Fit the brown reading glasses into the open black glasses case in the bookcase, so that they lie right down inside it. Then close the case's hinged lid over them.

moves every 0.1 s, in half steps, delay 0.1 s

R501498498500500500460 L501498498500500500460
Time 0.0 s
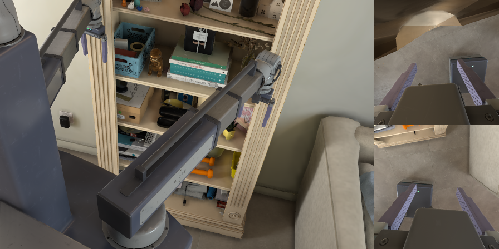C544 R582734499500600500590500456080e568671478 L435734574500600500590500456080e433671549

R500498504503504499460 L503498499505508498460
R503498514506512496460 L505496498513518494460
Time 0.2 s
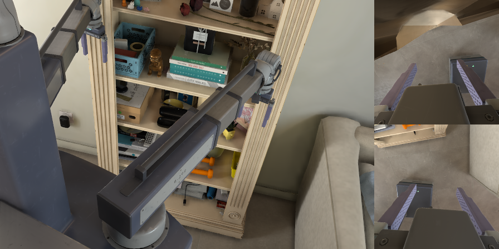C544 R582734499500600500590500455080e568671478 L435734574500600501589500455080e432671548

R505496530512522492500 L508494497522532489500
R508496544517532490460 L510490496529540488460
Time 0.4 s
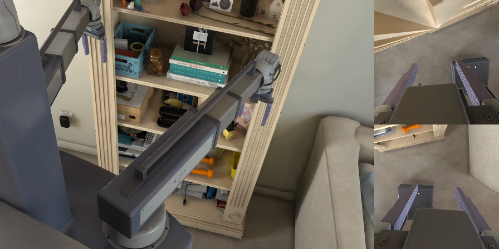C544 R583734502503600503586500450066e567671479 L436734574504600507584501447066e431671544

R511492558522542489460 L512486496533546488460
R513490568526550489460 L514482497536546491460
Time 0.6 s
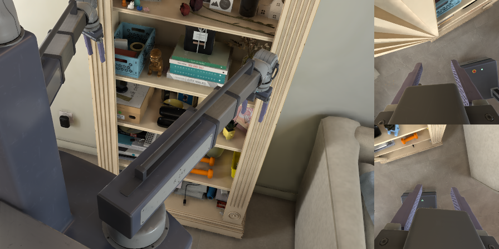C544 R584733508507599510579500438048e566671480 L437733573510598517575504434048e429671538

R514486572528552490468 L514476497538546492460
R514484572532552491500 L514472497539544494461
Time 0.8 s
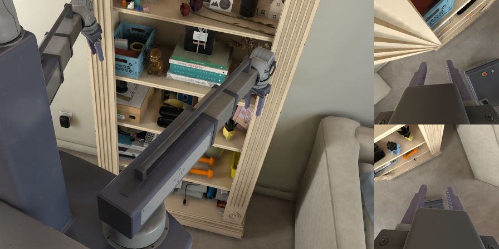C544 R585732515513598517567504426030e564671483 L439731573515595527565511425030e427671531

R515480575533552494500 L512468496540544497500
R515476575536552495500 L514464497541544499500
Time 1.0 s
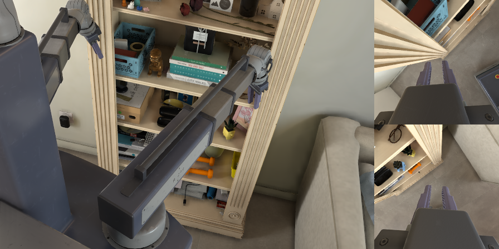C544 R586731522519595525553511416016e562671485 L440728573521591537553521418012e425671525

R516472573538552498500 L514458497542542502500
R514470572539550501500 L514454497544540503500
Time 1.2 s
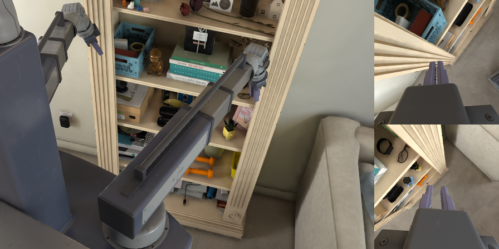C544 R588729529524592532538522410016e560671487 L441725573527585545541533415000e423671519

R514466572540548501500 L514450497545538505500
R514466572540546503500 L514448497546536508500
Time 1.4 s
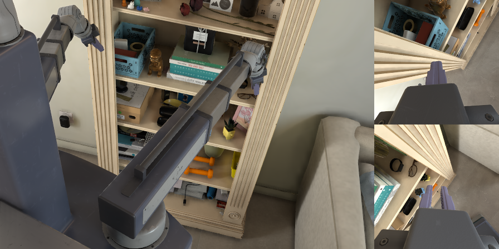C544 R589726536529587539523533409016e559671490 L443720573532578554529546416000e422671514

R513464568540542503500 L514446497548534509500
R512466561536536506500 L512442496547532511500
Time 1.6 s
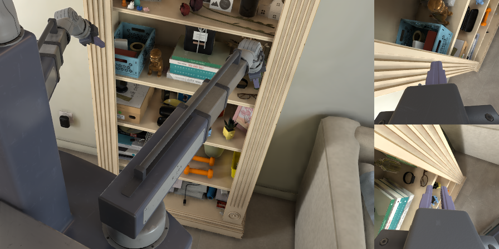C544 R590723544535582546509546411016e557671493 L444715572536570562518560422000e421671509

R510472545528528505500 L512440496549530513500
R506478533520520504500 L514436497550528514500
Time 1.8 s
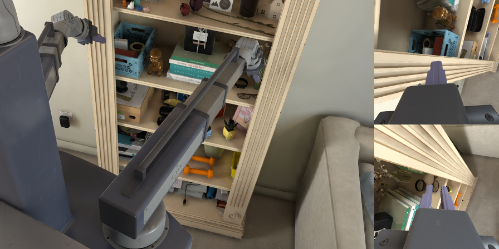C544 R591720549538578550499555416016e556671495 L445710572540561568507572431000e420671505

R503486519513512501500 L512442496544524514500
L510450497537518511500
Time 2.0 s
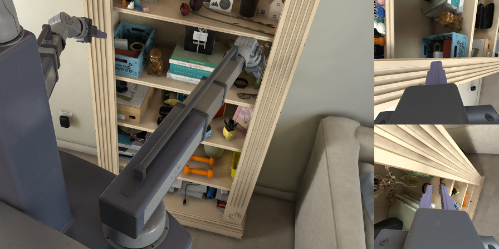C544 R591718551540576552494558419016e556671496 L446704572543553573498582443000e419671501

L507466499523512507500
R501498498 L503482499512506503500
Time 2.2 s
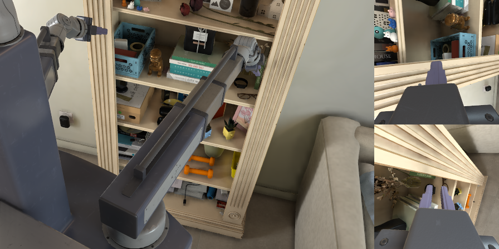C544 R591718551540575552494559420016e555671496 L447701572545547576493587450000e419671499

hold
R501498498502500501500 L501498498
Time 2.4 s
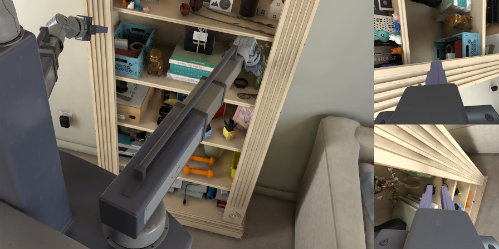C544 R592718551540575552494559420016e555671496 L447700572545546576493587452000e419671499

hold
hold
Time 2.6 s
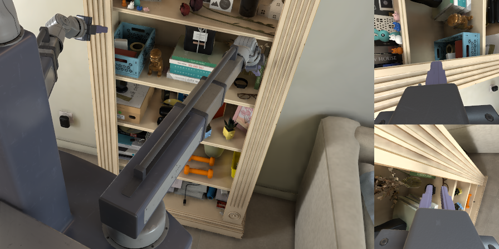C544 R592718551540575553494559420016e556671496 L447700572545546576493587452000e419671499

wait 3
L501498498
hold
hold
L501498498
R501502498 L501502498
R501512498e500514500 L501510498e501514498
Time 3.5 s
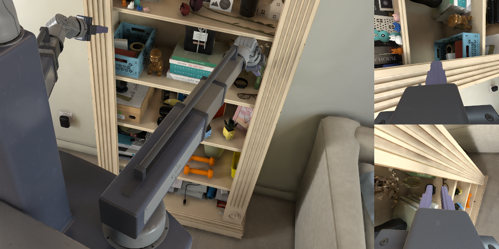C544 R592718551540575553494559420016e556671496 L447700572545546576493587452000e419671499

R501526498e500528500 L501524498e501528498
R501540498e501540503 L501538498e500540500
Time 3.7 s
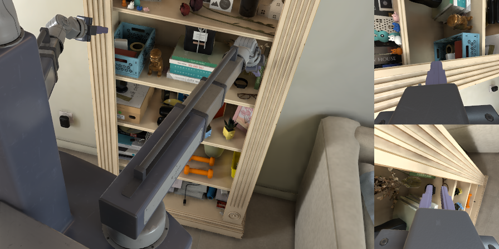C544 R592720551540575553494560420016e556673496 L447701572545546576493587452000e419673499

R500552500e503548503 L500552500e501548503
R500562500e503550508 L500562500e502550505
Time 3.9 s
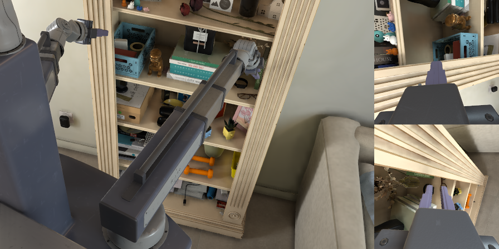C544 R592724551540575553494559420016e556678496 L448706572545546576493587452000e419678499

R500560500e504550506 L500560500e501550503
R501558498e503548503 L501556498e502548501
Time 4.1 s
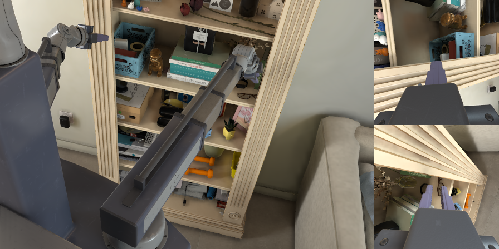C544 R592730551539576552493558419016e556683496 L447712572545547576492587451000e419683499

R499554497e500550500 L499552497e500550500
R499556497e499550502 L499554497e500550500
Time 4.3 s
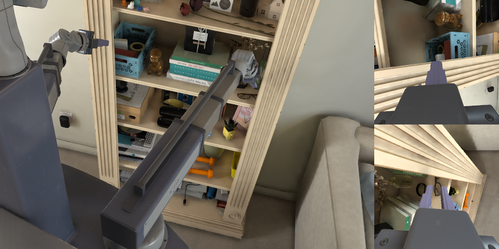C544 R592735551539576551493558419016e556688496 L448717572545547576492587451000e419688499

R500552500e499550502 L498550499e500550500
R500554500e499550502 L500552500e500550500
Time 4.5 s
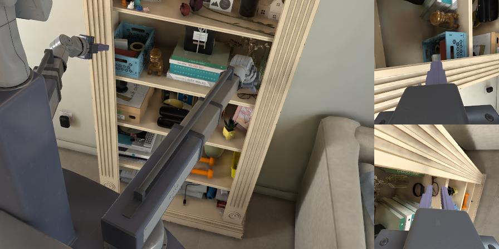C544 R592740551539576552493558419016e556693496 L447722572545547576492587451000e419693499

R500554500e501550503 L501552498e500550500
R501556498e501550503 L501554498e502550501
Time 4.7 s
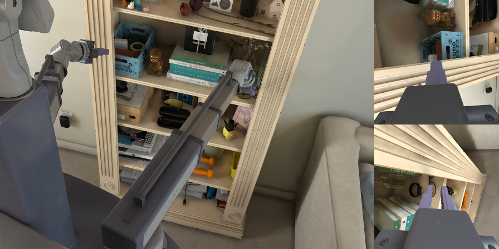C544 R592745551539576552493558419016e556698496 L447727572545547576492587451000e419698499

R501556498e502550501 L501554498e500550500
R501550498e498550499 L500548500e500550500
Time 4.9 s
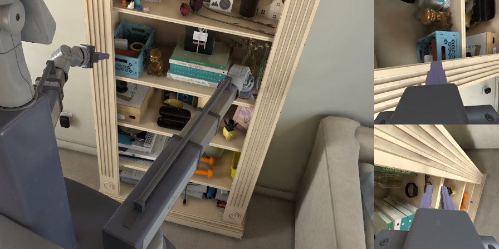C544 R592750551539576552493558419016e556703496 L447732572545547576492587451000e419703499

R500540500e495548496 L501538498e500548496
R498526499e495532496 L499524497e500532496
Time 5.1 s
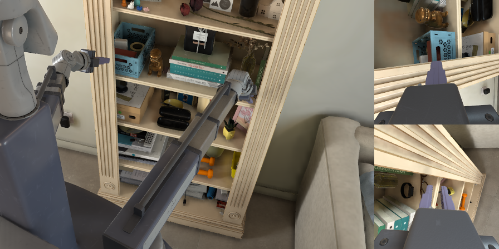C544 R592754551539576552493559419016e556708496 L447736572545547576492587451000e419708499

hold
R501498498
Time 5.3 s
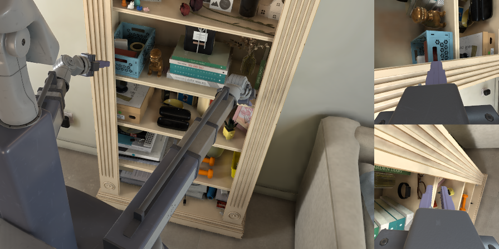C544 R592757551540575553494560420016e556710496 L447739572545546576493587452000e419710499

L500496500
hold
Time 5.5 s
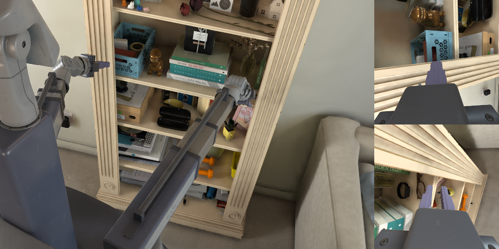C544 R592757551540575553494560420016e556710495 L447739572545546576493587452000e419710499

hold
R503500514498500499500
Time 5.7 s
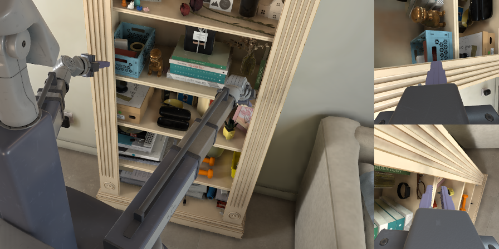C544 R592757551540575553494560420016e556710496 L447739572545546576493587452000e419710499

R507504531494500500500
R512510555491498501500
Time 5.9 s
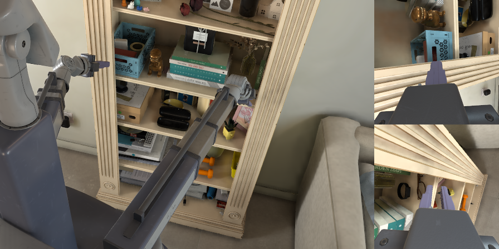C544 R592757554540576552494558419016e556710499 L447739572545546576493587452000e419710499

R516512571488498502500
R518512583487498501500
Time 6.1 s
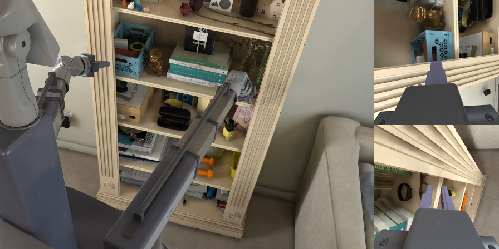C544 R594758560539578549495555417016e558710507 L447739572545546576493587452000e419710499

R516512582487500501500
R514510566488500502500
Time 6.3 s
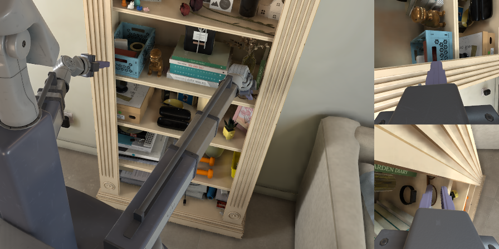C544 R595760569539580546495551414016e561710517 L447739572545546576493587452000e419710499

R511506548493500501500
R506500522
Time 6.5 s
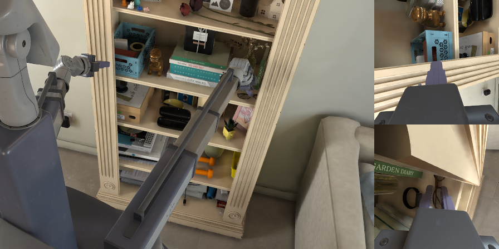C544 R596761574539582543494549413016e562710524 L447739572545546576493587452000e419710499

R501498507
hold
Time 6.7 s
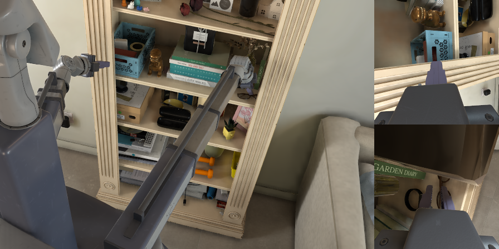C544 R597761575539582543494549413016e562710525 L447739572545546576493587452000e419710499

hold
R500506500491500501500
R502512501482500501500
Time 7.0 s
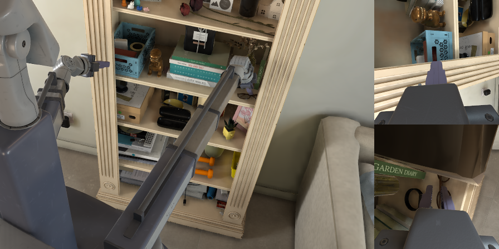C544 R597761575539582543494548413016e562710526 L447739572545546576493587452000e419710499

R501518503476500501500
R502516501476500501500
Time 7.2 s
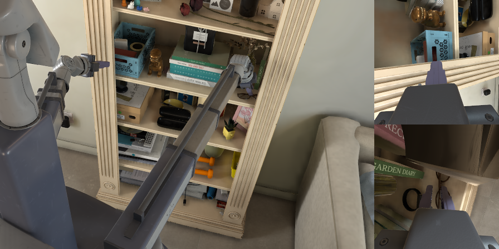C544 R597763575538585537494542409016e563710530 L447739572545546576493587452000e419710499

R500514500475500503500
R498512499478500502500
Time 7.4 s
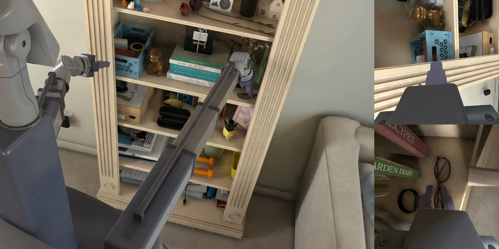C544 R597765576538587530494535406016e563710535 L447739572545546576493587452000e419710499

R498506499484500502500
hold
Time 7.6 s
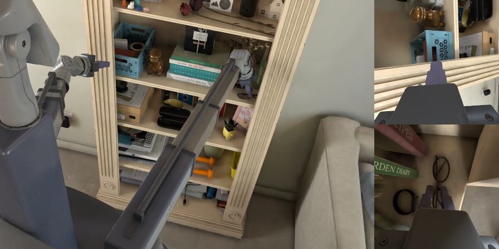C544 R597766576538590523494527404016e564710538 L447739572545546576493587452000e419710499

hold
R501498498
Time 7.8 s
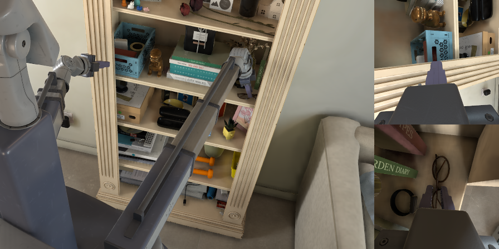C544 R597766576538590522494526404016e564710539 L447739572545546576493587452000e419710499

hold
R501498498500500500497
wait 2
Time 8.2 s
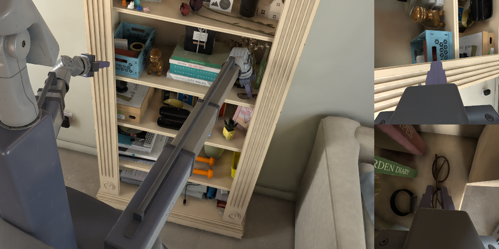C544 R597766576538590521494525403016e564710539 L447739572545546576493587452000e419710499

hold
R500498500502500501497
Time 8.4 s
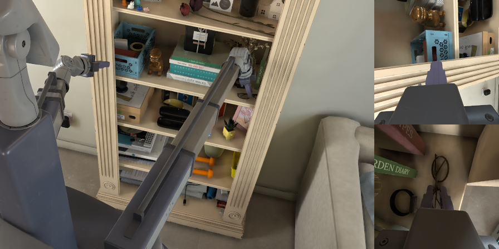C544 R597766576538590521494525403012e564710539 L447739572545546576493587452000e419710499

hold
R501498498500500500497
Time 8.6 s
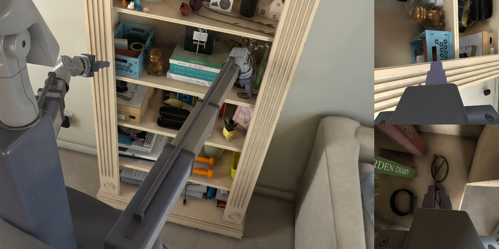C544 R597766576537590522494526404009e564710539 L447739572545546576493587452000e419710499

hold
R501498498500500500497
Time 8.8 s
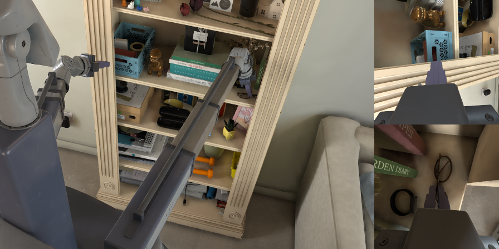C544 R597766576537590522494526404004e564710539 L447739572545546576493587452000e419710499

hold
hold
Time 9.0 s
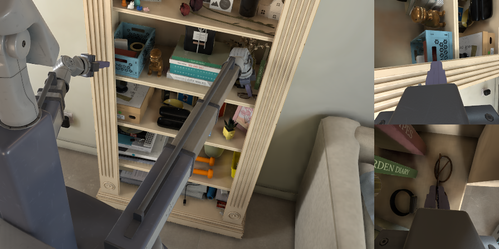C544 R597766576537590522494526404003e564710539 L447739572545546576493587452000e419710499

R500498500500500500507
hold
hold
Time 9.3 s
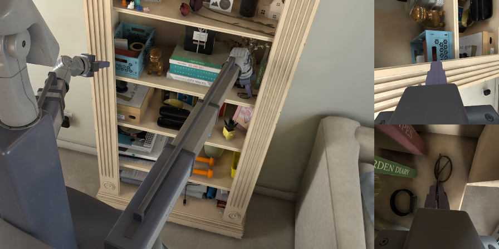C544 R597766576537590522494526404003e564710539 L447739572545546576493587452000e419710499

hold
hold
R496490498513500499500
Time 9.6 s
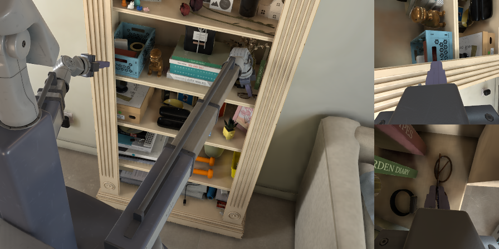C544 R597766576537590522494526404003e564710539 L447739572545546576493587452000e419710499

R493480497525500497500
R485470494536500495500
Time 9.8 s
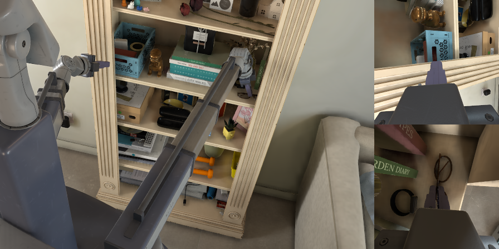C544 R596766576538589526494530405003e563710535 L447739572545546576493587452000e419710499

R477464493538500496500
R459466490533500498500
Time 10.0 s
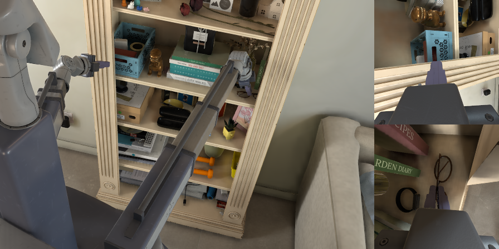C544 R595763575539585536494542409003e560710527 L447739572545546576493587452000e419710499

R441472485526500500500
R424478480518500499500
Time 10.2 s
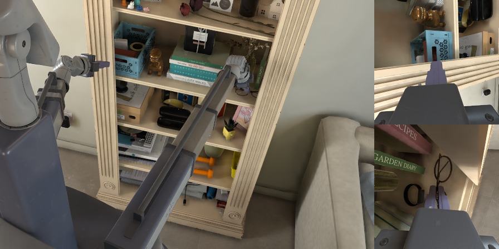C544 R590760574539580545495551414003e555710521 L447739572545546576493587452000e419710499

R415482476513500499500
R405486479509500499500
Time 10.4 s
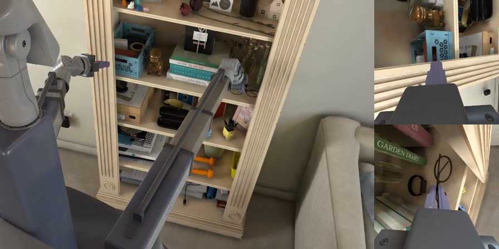C544 R583758572540577550495556417003e547710516 L447739572545546576493587452000e419710499

R404488482508500501500
R398488485508500501500
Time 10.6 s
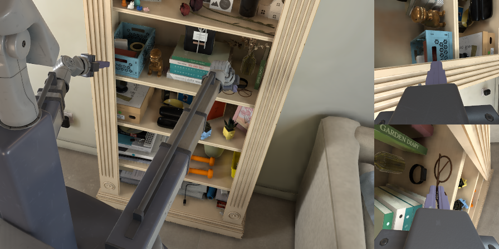C544 R574757570540576552495559419003e539710513 L447739572545546576493587452000e419710499

R395488488508502501500
R392488491508502501500
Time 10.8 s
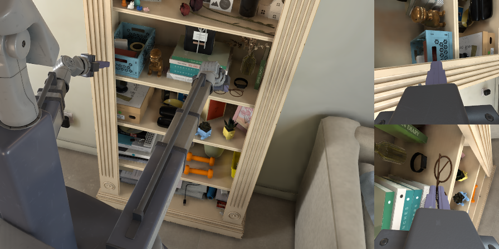C544 R564756569540574554494561421003e530710510 L447739572545546576493587452000e419710499

R388488493508502501500
R388488493508502501500
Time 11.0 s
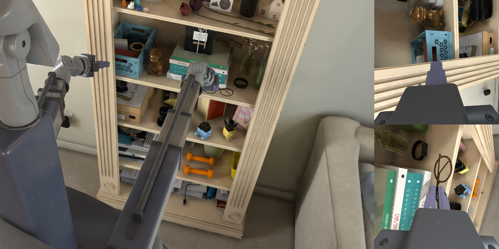C544 R553755568540573556493563423003e521710508 L447739572545546576493587452000e419710499

R386488495508504501500
R387488495510504502500
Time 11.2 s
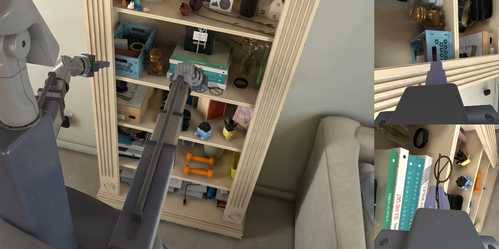C544 R542754567540571558493565425003e511710506 L447739572545546576493587452000e419710499

R386488495509502504500
R395488494507502503500
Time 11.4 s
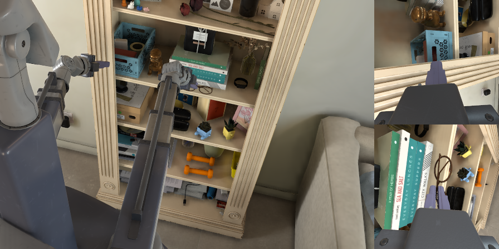C544 R531753567541569559491568427003e502710504 L447739572545546576493587452000e419710499

R407490495506502500500
R432492498504502500500
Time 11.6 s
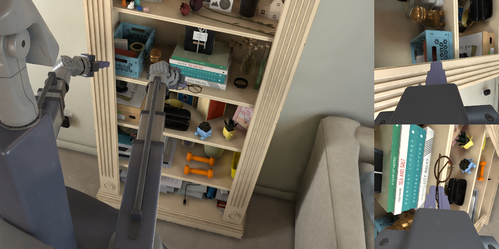C544 R521752566541568561490570429003e493710503 L447739572545546576493587452000e419710499

R451494498504500502500
R477496497
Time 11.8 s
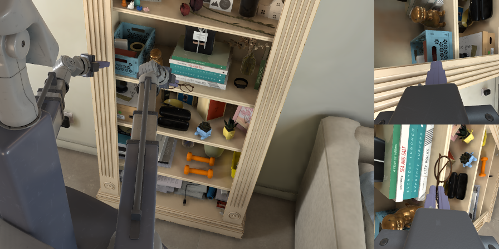C544 R514752566541567562490571430003e489710502 L447739572545546576493587452000e419710499

hold
hold
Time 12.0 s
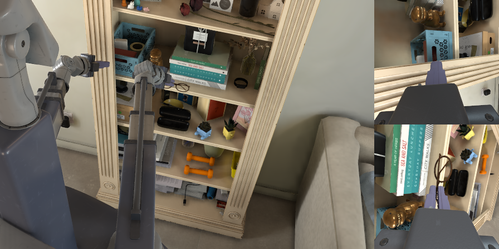C544 R512752566541567562490571430003e488710502 L447739572545546576493587452000e419710499

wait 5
R502498501
R502504501e499508502 L501504498e500508500
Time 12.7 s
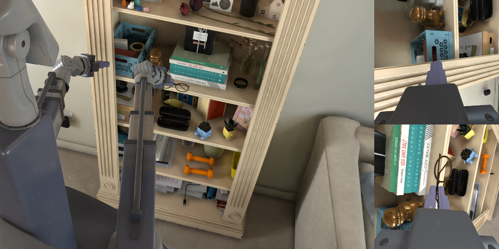C544 R512752566541567562490571430003e488710502 L447739572545546576493587452000e419710499

R501514498e500516500 L501514498e500516500
R501524498e498528499 L501526498e500528500
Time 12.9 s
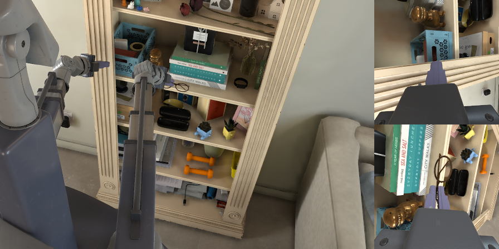C544 R512752566541567562490571430003e488711502 L447739572545546576493587452000e419711499

R501534498e498536499 L501534498e500536500
R500542500e499544502 L503542499e502544501
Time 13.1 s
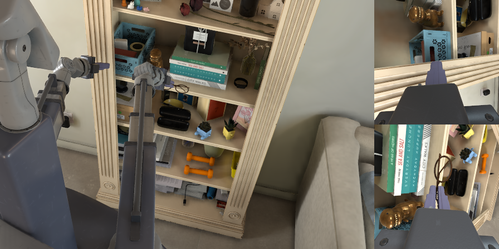C544 R512755566541567562490571430003e488714502 L447742572545546576493587452000e419714499

R501550498e501548503 L503550499e502548501
R501556498e502550505 L500556500e503550503
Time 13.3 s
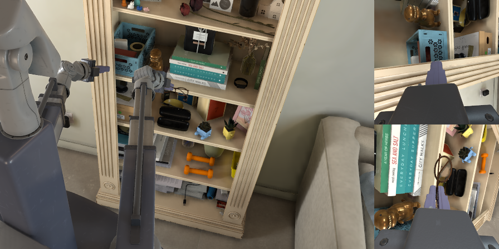C544 R512760566541567562490571430003e488719502 L447747572545546576493587452000e419719499

R501558498e502550505 L500558500e501550503
R501556498e500548504 L501556498e501548503
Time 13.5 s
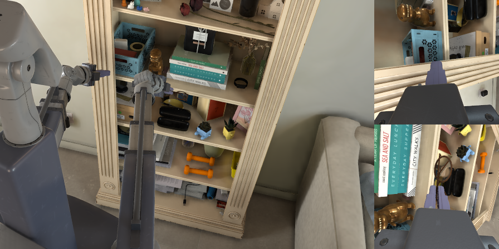C544 R512765566540568562489570430003e488724502 L447752572545547576492587451000e419724499

R501556498e501550503 L501554498e502550501
R503554499e499550502 L501552498e500550500
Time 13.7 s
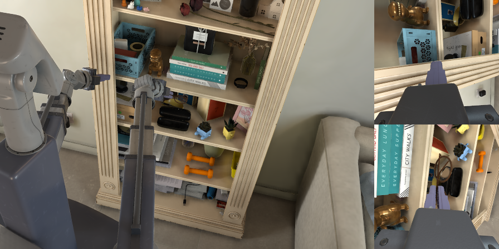C544 R512770566540568561489570429003e488729502 L447757572545547576492587451000e419729499

R502556501e501550503 L501554498e502550501
R500554500e499550502 L501554498e502550501
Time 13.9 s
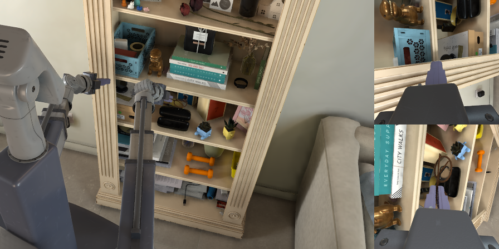C544 R512776566540568561489570429003e489734502 L447762572545547576492587451000e419734499

R501554498e499550502 L501554498e502550501
R501554498e498550499 L500552500e502550501
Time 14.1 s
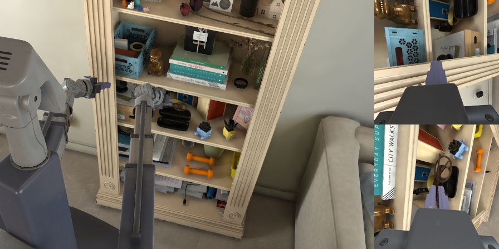C544 R512781566540568561489570429003e488739503 L447768572545547576492586450000e419739499

R501554498e499550502 L500552500e502550501
R501554498e499550502 L503554499e502550501
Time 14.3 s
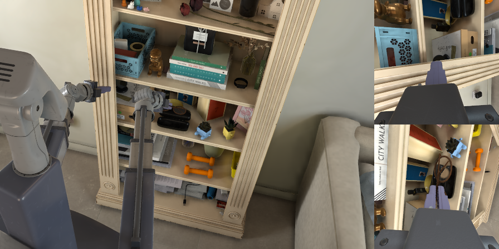C544 R512786566540568561489570429003e489744503 L447772572545547576492587451000e419744499

R501554498e499550502 L503554499e502550501
R500554500e499550502 L501554498e500550500
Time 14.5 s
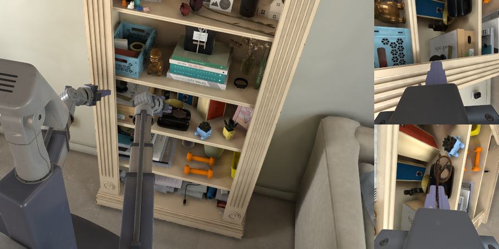C544 R512791566540568561489570429003e489749502 L447778572545548576492586450000e419749499

R500554500e499550502 L500552500e500550500
R500552500e499550502 L501552498e500550500
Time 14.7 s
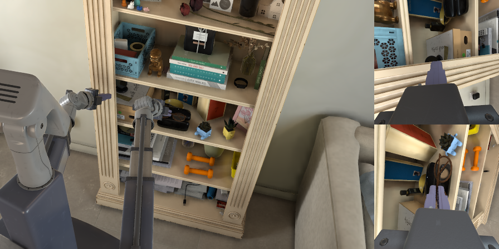C544 R512796566540568561489570429003e489754503 L447783572545548576492586450000e419754499

R501554498e500550500 L501554498e502550501
R501552498e500550500 L501552498e500550500
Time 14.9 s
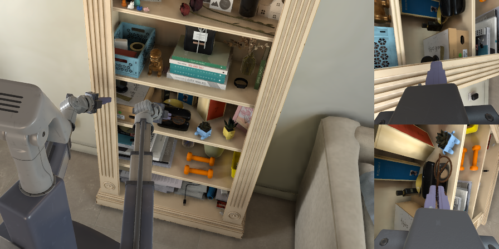C544 R512801566540568561489570429003e488759502 L447787572545547576492587451000e419759499

R501554498e500550500 L501552498e500550500
R501552498e499550502 L500550500e500550500
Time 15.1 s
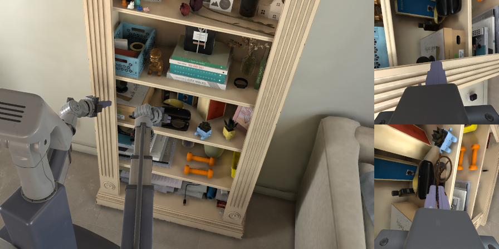C544 R512805566540568561489570429003e488764502 L447792572545547576492587451000e419764499

R501554498e499550502 L500552500e500550500
R501552498e499550502 L500552500e500550500
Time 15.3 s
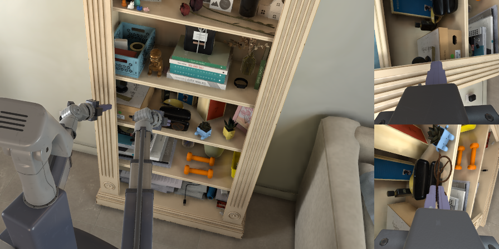C544 R512810566540568561489570429003e488769502 L447797572545547576492587451000e419769499

R500554500e501550503 L501554498e502550501
R502552501e499550502 L501552498e500550500
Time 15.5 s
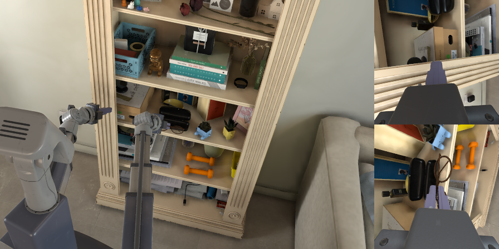C544 R512815566540568561489570429003e488774502 L447802572545547576492587451000e419774499

R500548500e498550499 L501548498e501550498
R501540498e497548497 L503538499e500548496
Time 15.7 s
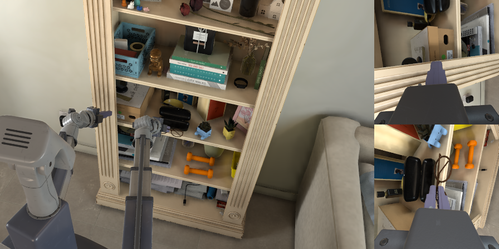C544 R512820566540568561489570429003e488779502 L447807572545547576492587451000e419779499

R501528498e497536497 L501526498e499536497
R501516498e498522499 L500516500e501522498
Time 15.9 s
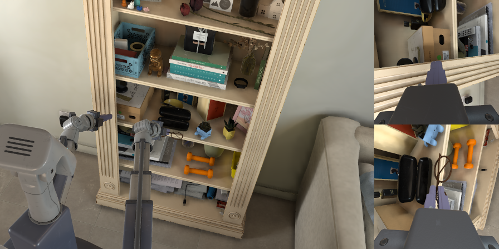C544 R512824566540567562490571430003e488783502 L447811572545546576493587452000e419783499

Re500508500 L500506500e500508500
R500500500 Le500502500
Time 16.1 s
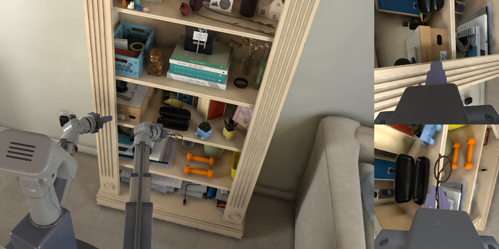C544 R512826566541567562490571430003e488784502 L447813572545546576493587452000e419784499

hold
hold
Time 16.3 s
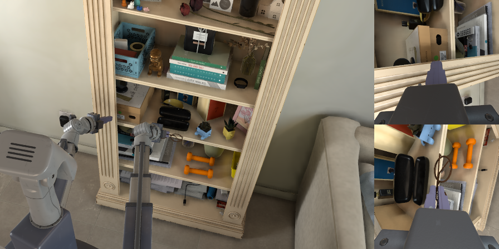C544 R512826566541567562490571430003e488784502 L447813572545546576493587452000e419784499

hold
R504496512500502500508
R508496529
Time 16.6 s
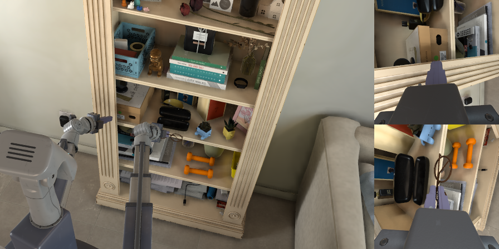C544 R512826566541567562490571430003e488784502 L447813572545546576493587452000e419784499

R510496554502502501500
R513496570
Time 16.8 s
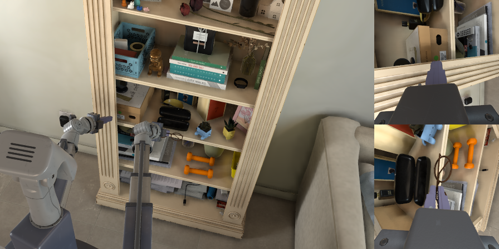C544 R513826569541567562489571430003e489784507 L447813572545546576493587452000e419784499

R515494580503502499500
R516494584
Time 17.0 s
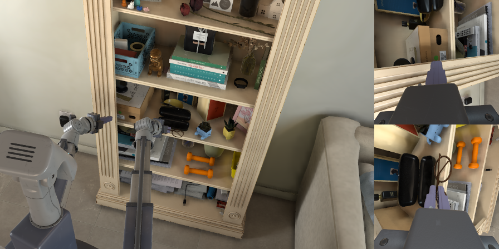C544 R514826577541567562489571431003e489784515 L447813572545546576493587452000e419784499

R514496581
R514500572500502500500
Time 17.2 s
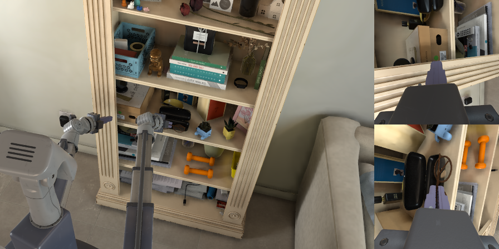C544 R515825585542566562489572431003e490784523 L447813572545546576493587452000e419784499

R511510552493502501500
R507520531486500503500
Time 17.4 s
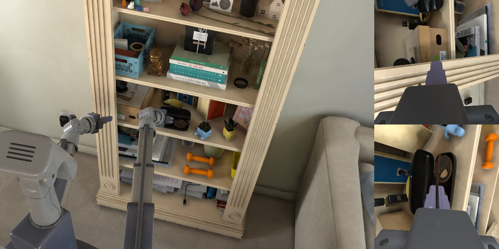C544 R516826592542567561488571431003e491784530 L447813572545546576493587452000e419784499

R504526512481500505500
R501526503479500504500
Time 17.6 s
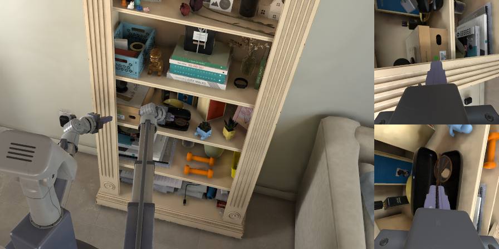C544 R517828595542570558488567427003e492784534 L447813572545546576493587452000e419784499

R500524500479500504500
R498522499481500503500
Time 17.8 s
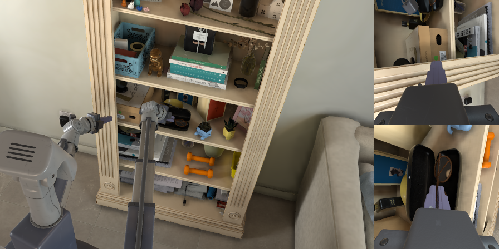C544 R517831595541575552486562422003e492784538 L447813572545546576493587452000e419784499

R500518500483500504500
R501514503486500503500
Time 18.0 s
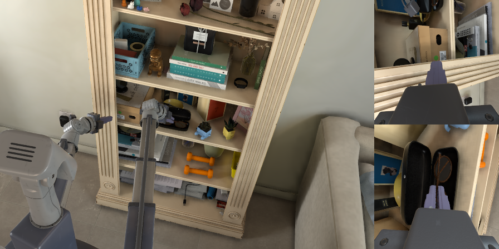C544 R517833595540578548486557419004e492784541 L447813572545546576493587452000e419784499

R502508501492500503508
hold
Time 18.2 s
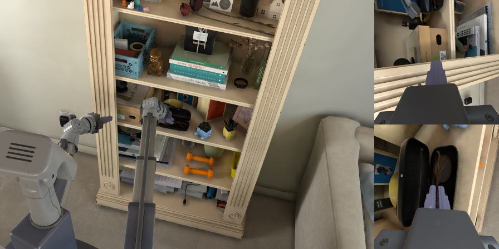C544 R517834595539581544486553416004e493784543 L447813572545546576493587452000e419784499

hold
hold
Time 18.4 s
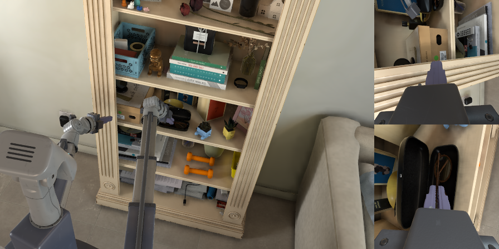C544 R517835595539581544486553416004e493784543 L447813572545546576493587452000e419784499

hold
hold
hold
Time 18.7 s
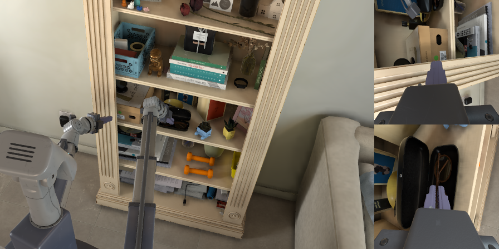C544 R517835595539581544486553416004e493784543 L447813572545546576493587452000e419784499

R500498500500500500500
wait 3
R500498500500500500510
R500498500500500500509
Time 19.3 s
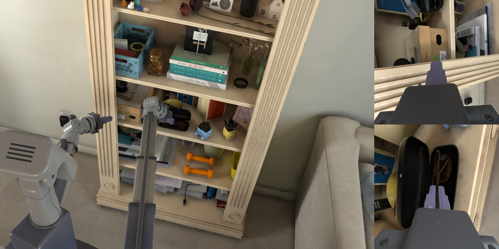C544 R517835595539581544486552416004e493784543 L447813572545546576493587452000e419784499

hold
hold
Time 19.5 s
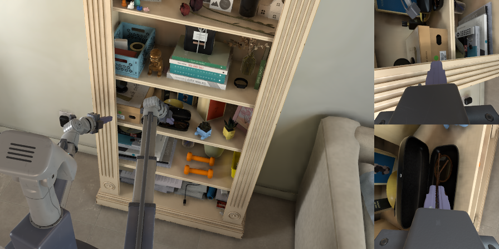C544 R517835595539581544486552416010e493784543 L447813572545546576493587452000e419784499

R501498498
hold
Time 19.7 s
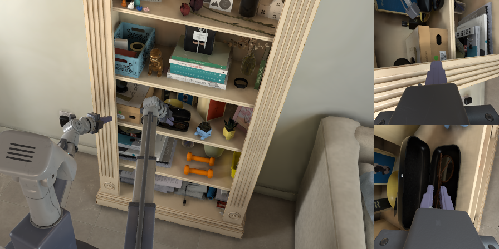C544 R517835595539581544486553416012e493784543 L447813572545546576493587452000e419784499

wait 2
R499486493512502498500 L516498498
R499472487523500496500 L533498498
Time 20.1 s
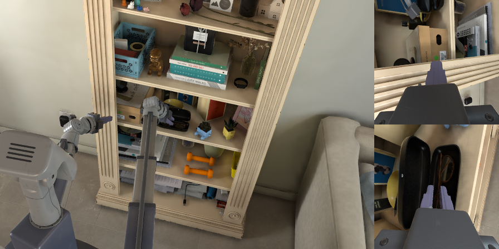C544 R517834595540580545486554417013e493784542 L448813572545546576493587452000e419784499

R498460480527490492500 L558496495
R500460478523478490500 L573494495
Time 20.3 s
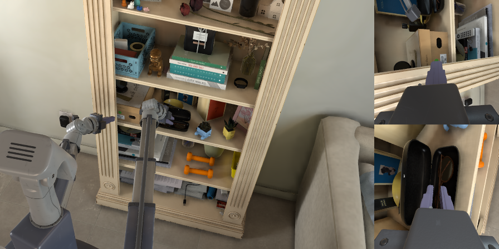C544 R517831593540574553489562422013e492784535 L453813572545546576493587452000e423784499

R500472478512462487500 L588496495502502501500
R504484480503452486500 L595496495
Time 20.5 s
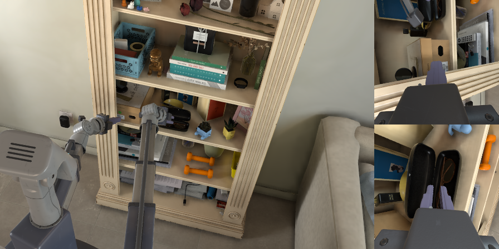C544 R517828591537570561499566425013e494784528 L461813571546546576493588452000e430784499

R505490483499442487500 L600496493
R505494483498440488500 L598496492501502498500
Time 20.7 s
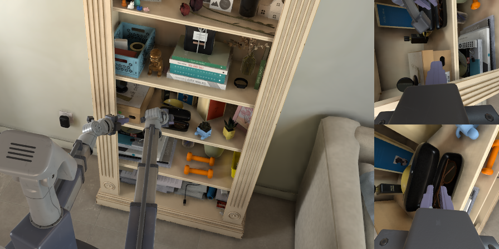C544 R517827590528569567517565426013e499784523 L471813571546545576492588453000e437784499

R505496483497438490500 L597496494
R505498483497436490500 L597496496
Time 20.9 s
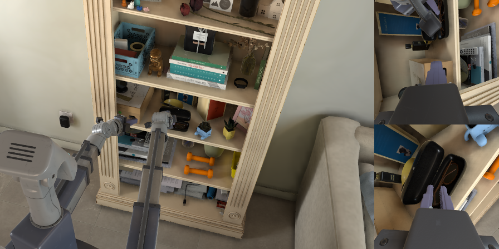C544 R517827588516569571534564431013e505784519 L480812571547545576492588453000e444784499

R505498483499436491500 L596496502500502500500
R502498484501434492500 L593496510
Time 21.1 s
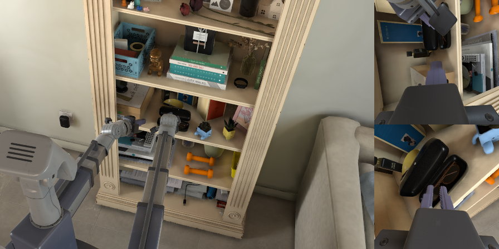C544 R518827587503569573549562439013e513784516 L489812571547545576492588453000e452784500

R502496484501434492500 L591498522500502500500
R504498484501434492500 L583498534
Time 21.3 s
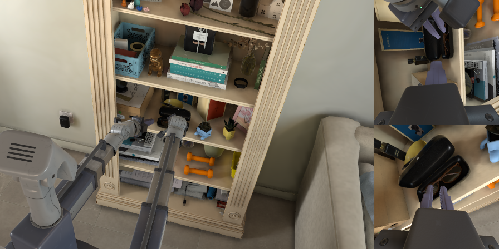C544 R518827585489568572563561452013e521784515 L498812573547545576492588453000e459784502

R502498484503436493500 L573498549
R502498484504436491500 L561500562
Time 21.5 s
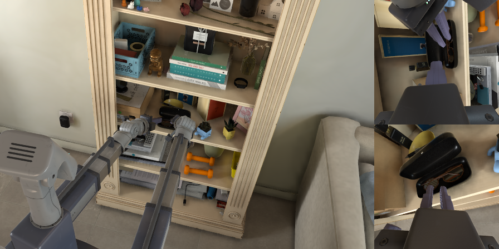C544 R519827584475568569573560467013e528784516 L506812577547545576492588453000e466784507

R502498484505438489500 L546500573498502499500
R502500484505440487500 L535502579497502501500
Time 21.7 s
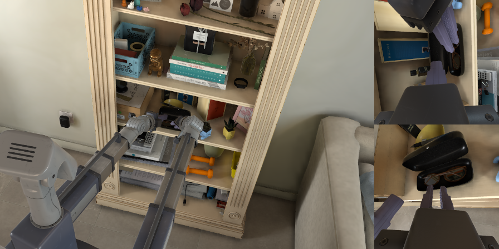C544 R519827582464568563580557484013e535784518 L511813584548546575491587452000e470784515

R503504486504444484500 L525502581497500501500
R503512488502452484500 L526502580
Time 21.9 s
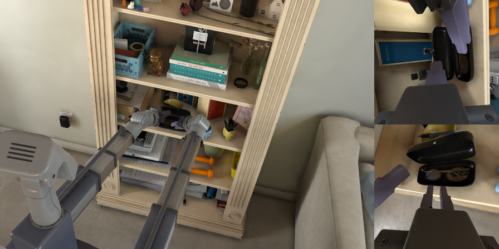C544 R519827581456569557584554501013e540784521 L513813592548547575491587452000e473784523

R503524493490472483500 L523502576497500501500
R503536499478492485500 L521504571497500501500
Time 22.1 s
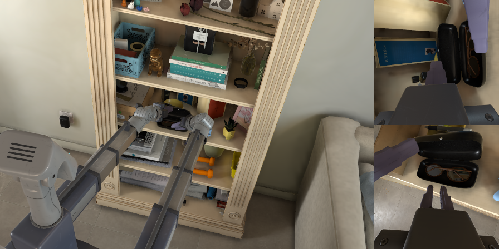C544 R520830580453573550587549510013e542784524 L516814600547547574491587451000e476784531

R500534506477504487500 L516508556495498502500
R503524510482506491500 L513512542493498501500
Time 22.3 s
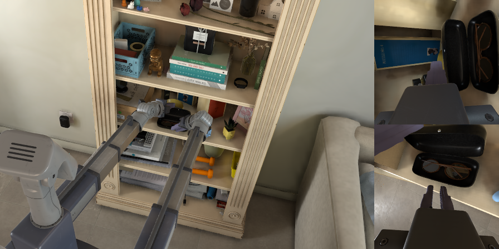C544 R520833580457579545589545505013e540784528 L518815606547549574490586449000e478784537

R502512505490504494500 L507518525488498502500
L502520512488498504500
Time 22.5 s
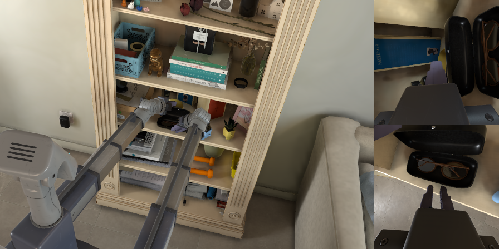C544 R520835581460581542590544502013e539784531 L519816609546552572490584446000e479784541

L499514502492498503500
hold
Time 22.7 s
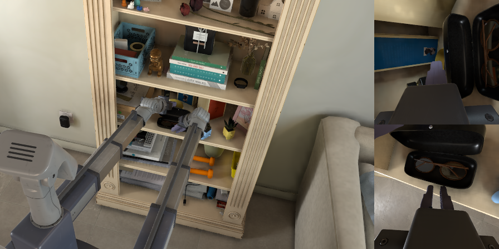C544 R520835581460582542590543502013e538784531 L518818610545555571489582443000e480784543

hold
L500498500500500500500
hold
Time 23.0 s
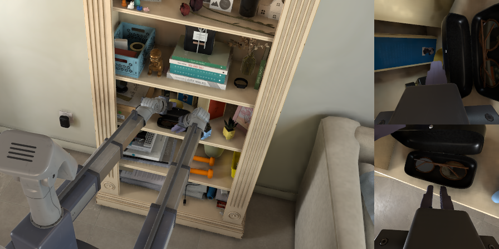C544 R520835581460582542590543502013e538784531 L518819610545555571489581443000e480784543

hold
L499496497
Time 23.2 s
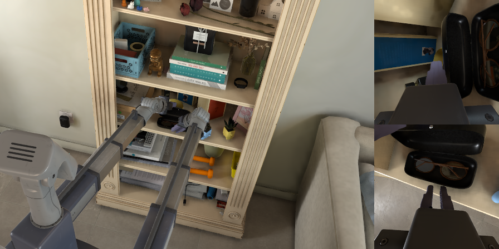C544 R520835581460582542590543502013e538784531 L519819610545555570489581443000e480784543

R496498498
hold
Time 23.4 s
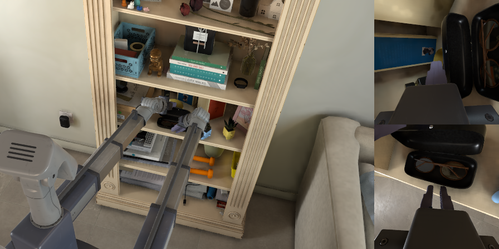C544 R520835581460582542590543502013e538784531 L518819610545555570489581443000e480784543

hold
hold
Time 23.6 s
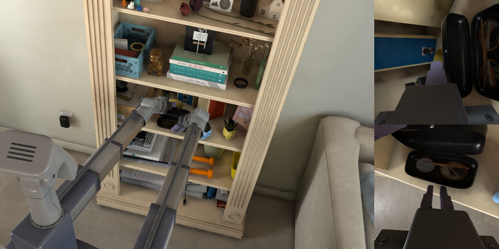C544 R520835581460582541590543502013e538784531 L518819610545555570490581443000e480784543

R500498500500502500487 L499496493
R499500502498502499500 L497496486
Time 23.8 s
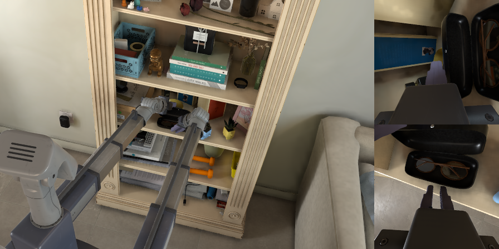C544 R520835581460582542590543502013e538784531 L518819610545555570490581443000e480784543

R501502503496502498500 L496494479503500499500
R500502504496500498500 L496492472
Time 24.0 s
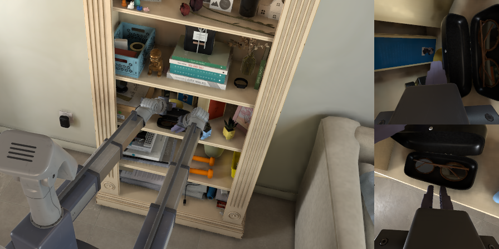C544 R520836582461583541591542500002e538784532 L518818608545555571490582443000e480784541

L495494465
L494498461
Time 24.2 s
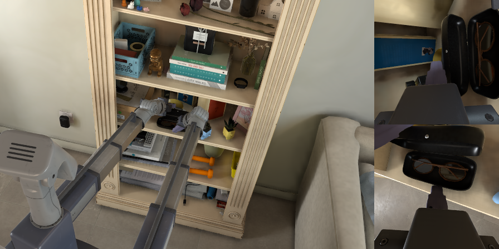C544 R520836582461583540591542500000e537784533 L517818605545554571490582444000e479784538

L492502460
L492506460496500500500
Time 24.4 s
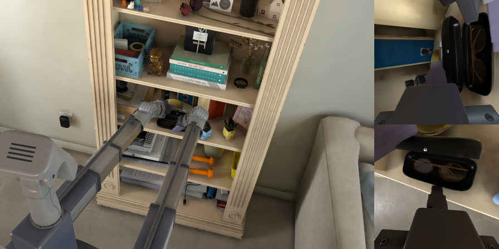C544 R520836582461583540591542500000e537784533 L517818601545554571490582444000e478784534

L494510463493500501500
L495514465492498503500
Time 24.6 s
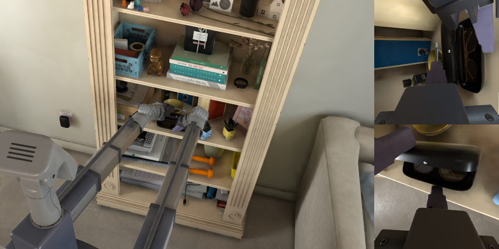C544 R520836582461583540591542500000e537784533 L516819598545556570490581442000e477784531

L495518465490498504500
L496520468487498506500
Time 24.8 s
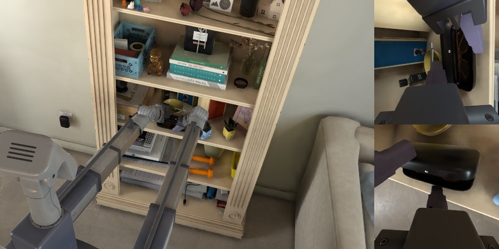C544 R520836582461583540591542500000e537784533 L516821595543559569489579440000e478784529

R500498496 L495520476487498506500
R500498494 L497520481488498504500
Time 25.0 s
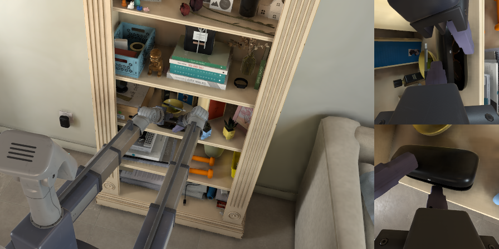C544 R520836582461583540591542500000e537784533 L515823592542562566488576436000e478784528

R499496491 L496516488488498504500
R498496488 L497514490490498504500
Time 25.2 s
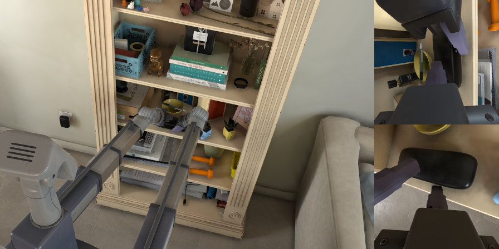C544 R520836581461583540591542500000e537784532 L515825591541565564488573433000e478784528

R496496488 L499512493492498503500
R497496490 L500510496492498503500
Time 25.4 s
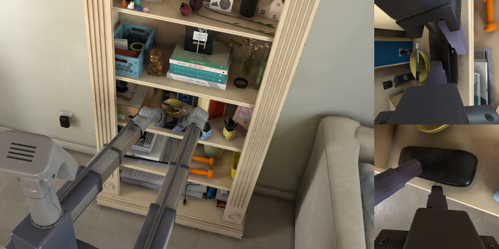C544 R519836580461583540591542500000e537784531 L515826590539568562487571431000e479784529

L499506497
hold
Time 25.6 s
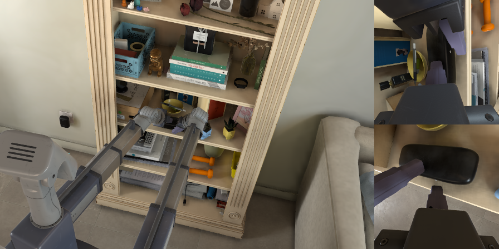C544 R519836580461583540591542500000e537784530 L515827590539569561487570430000e480784529

L499500497
hold
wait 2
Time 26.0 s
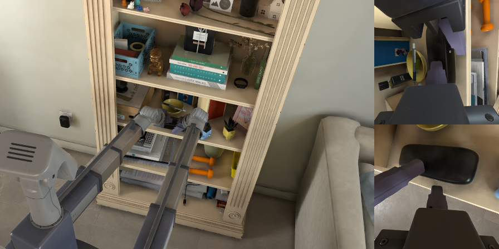C544 R519836580461583540591542500000e537784530 L515827590539569561487570430000e479784529

R503494486504500502540 L499486493508502497540
R508490471506498502500 L496470488516504493500
R514484445509498506500 L494456472523504492500
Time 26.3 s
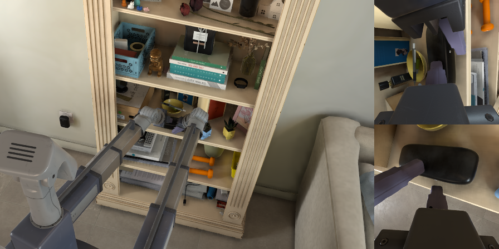C544 R520836578461582541590543501000e538784527 L515826589540567563488572432000e478784526

R516480429510496506500 L491452458525504491500
R519478417512496507500 L490456435523504492500
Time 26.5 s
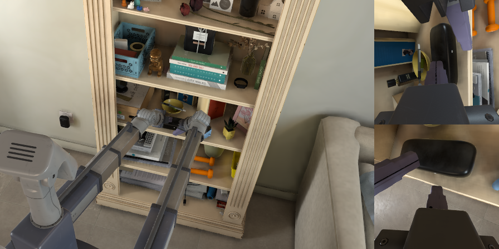C544 R521834573459580543590544503004e540784520 L514822587542561567489577438009e476784520

R520478418512494507500 L485464420517504494500
R516480433510496506500 L483472409512504496500
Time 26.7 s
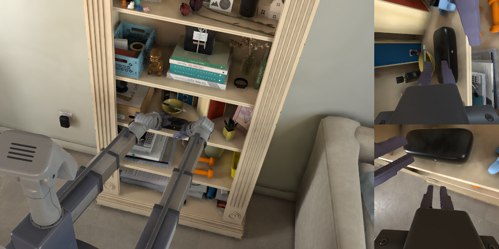C544 R523833565456577546588546506022e543784510 L513818580545554571490582444027e473784511

R513486453507498503500 L482478411510502496500
R505492476 L486482429508500497500
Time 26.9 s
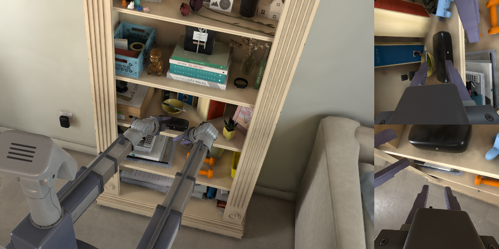C544 R525831559454575548587548509039e545784504 L511816571546551573490584447040e470784502

R502496490502500501500 L490486451507500499500
L497492475
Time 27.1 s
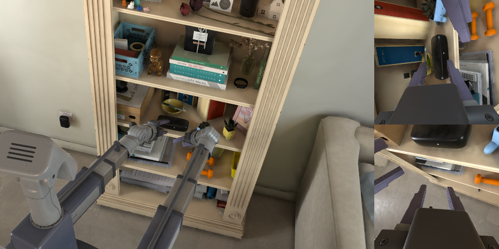C544 R525830557454574549587548510040e545784503 L510814565547548574491586449040e468784496

L499496491
hold
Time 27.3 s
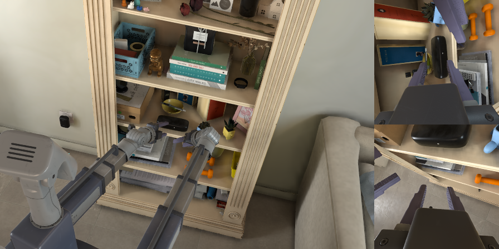C544 R525830557454574549587548510040e545784503 L510814563547548574491586450040e468784494

hold
hold
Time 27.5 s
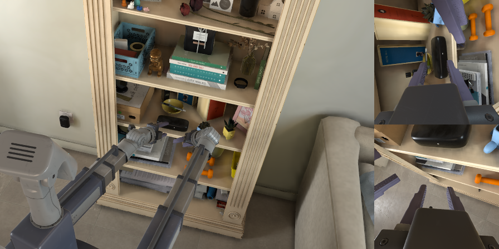C544 R525830557454574549587548510040e545784503 L510814563547548574491586450040e468784494

hold
L498498499
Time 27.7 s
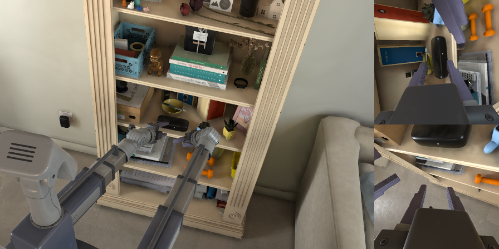C544 R525830557454574549587548510040e545784503 L510814563547548574491586450040e468784494

hold
L498498499
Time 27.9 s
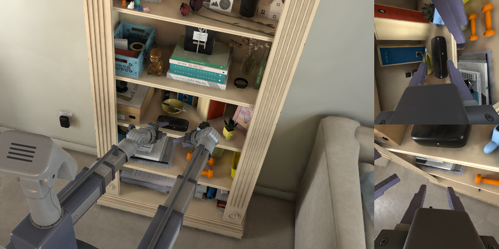C544 R525830557454574549587548510040e545784503 L510814563547548574491586450040e468784494

hold
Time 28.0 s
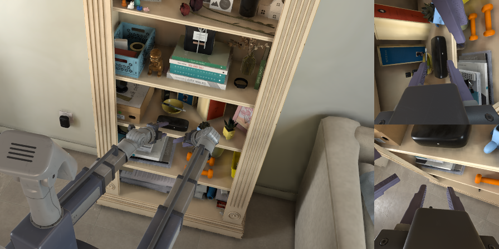C544 R525830557454574549587548510040e545784503 L510814563547548574491586450040e468784494

hold
hold
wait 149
done
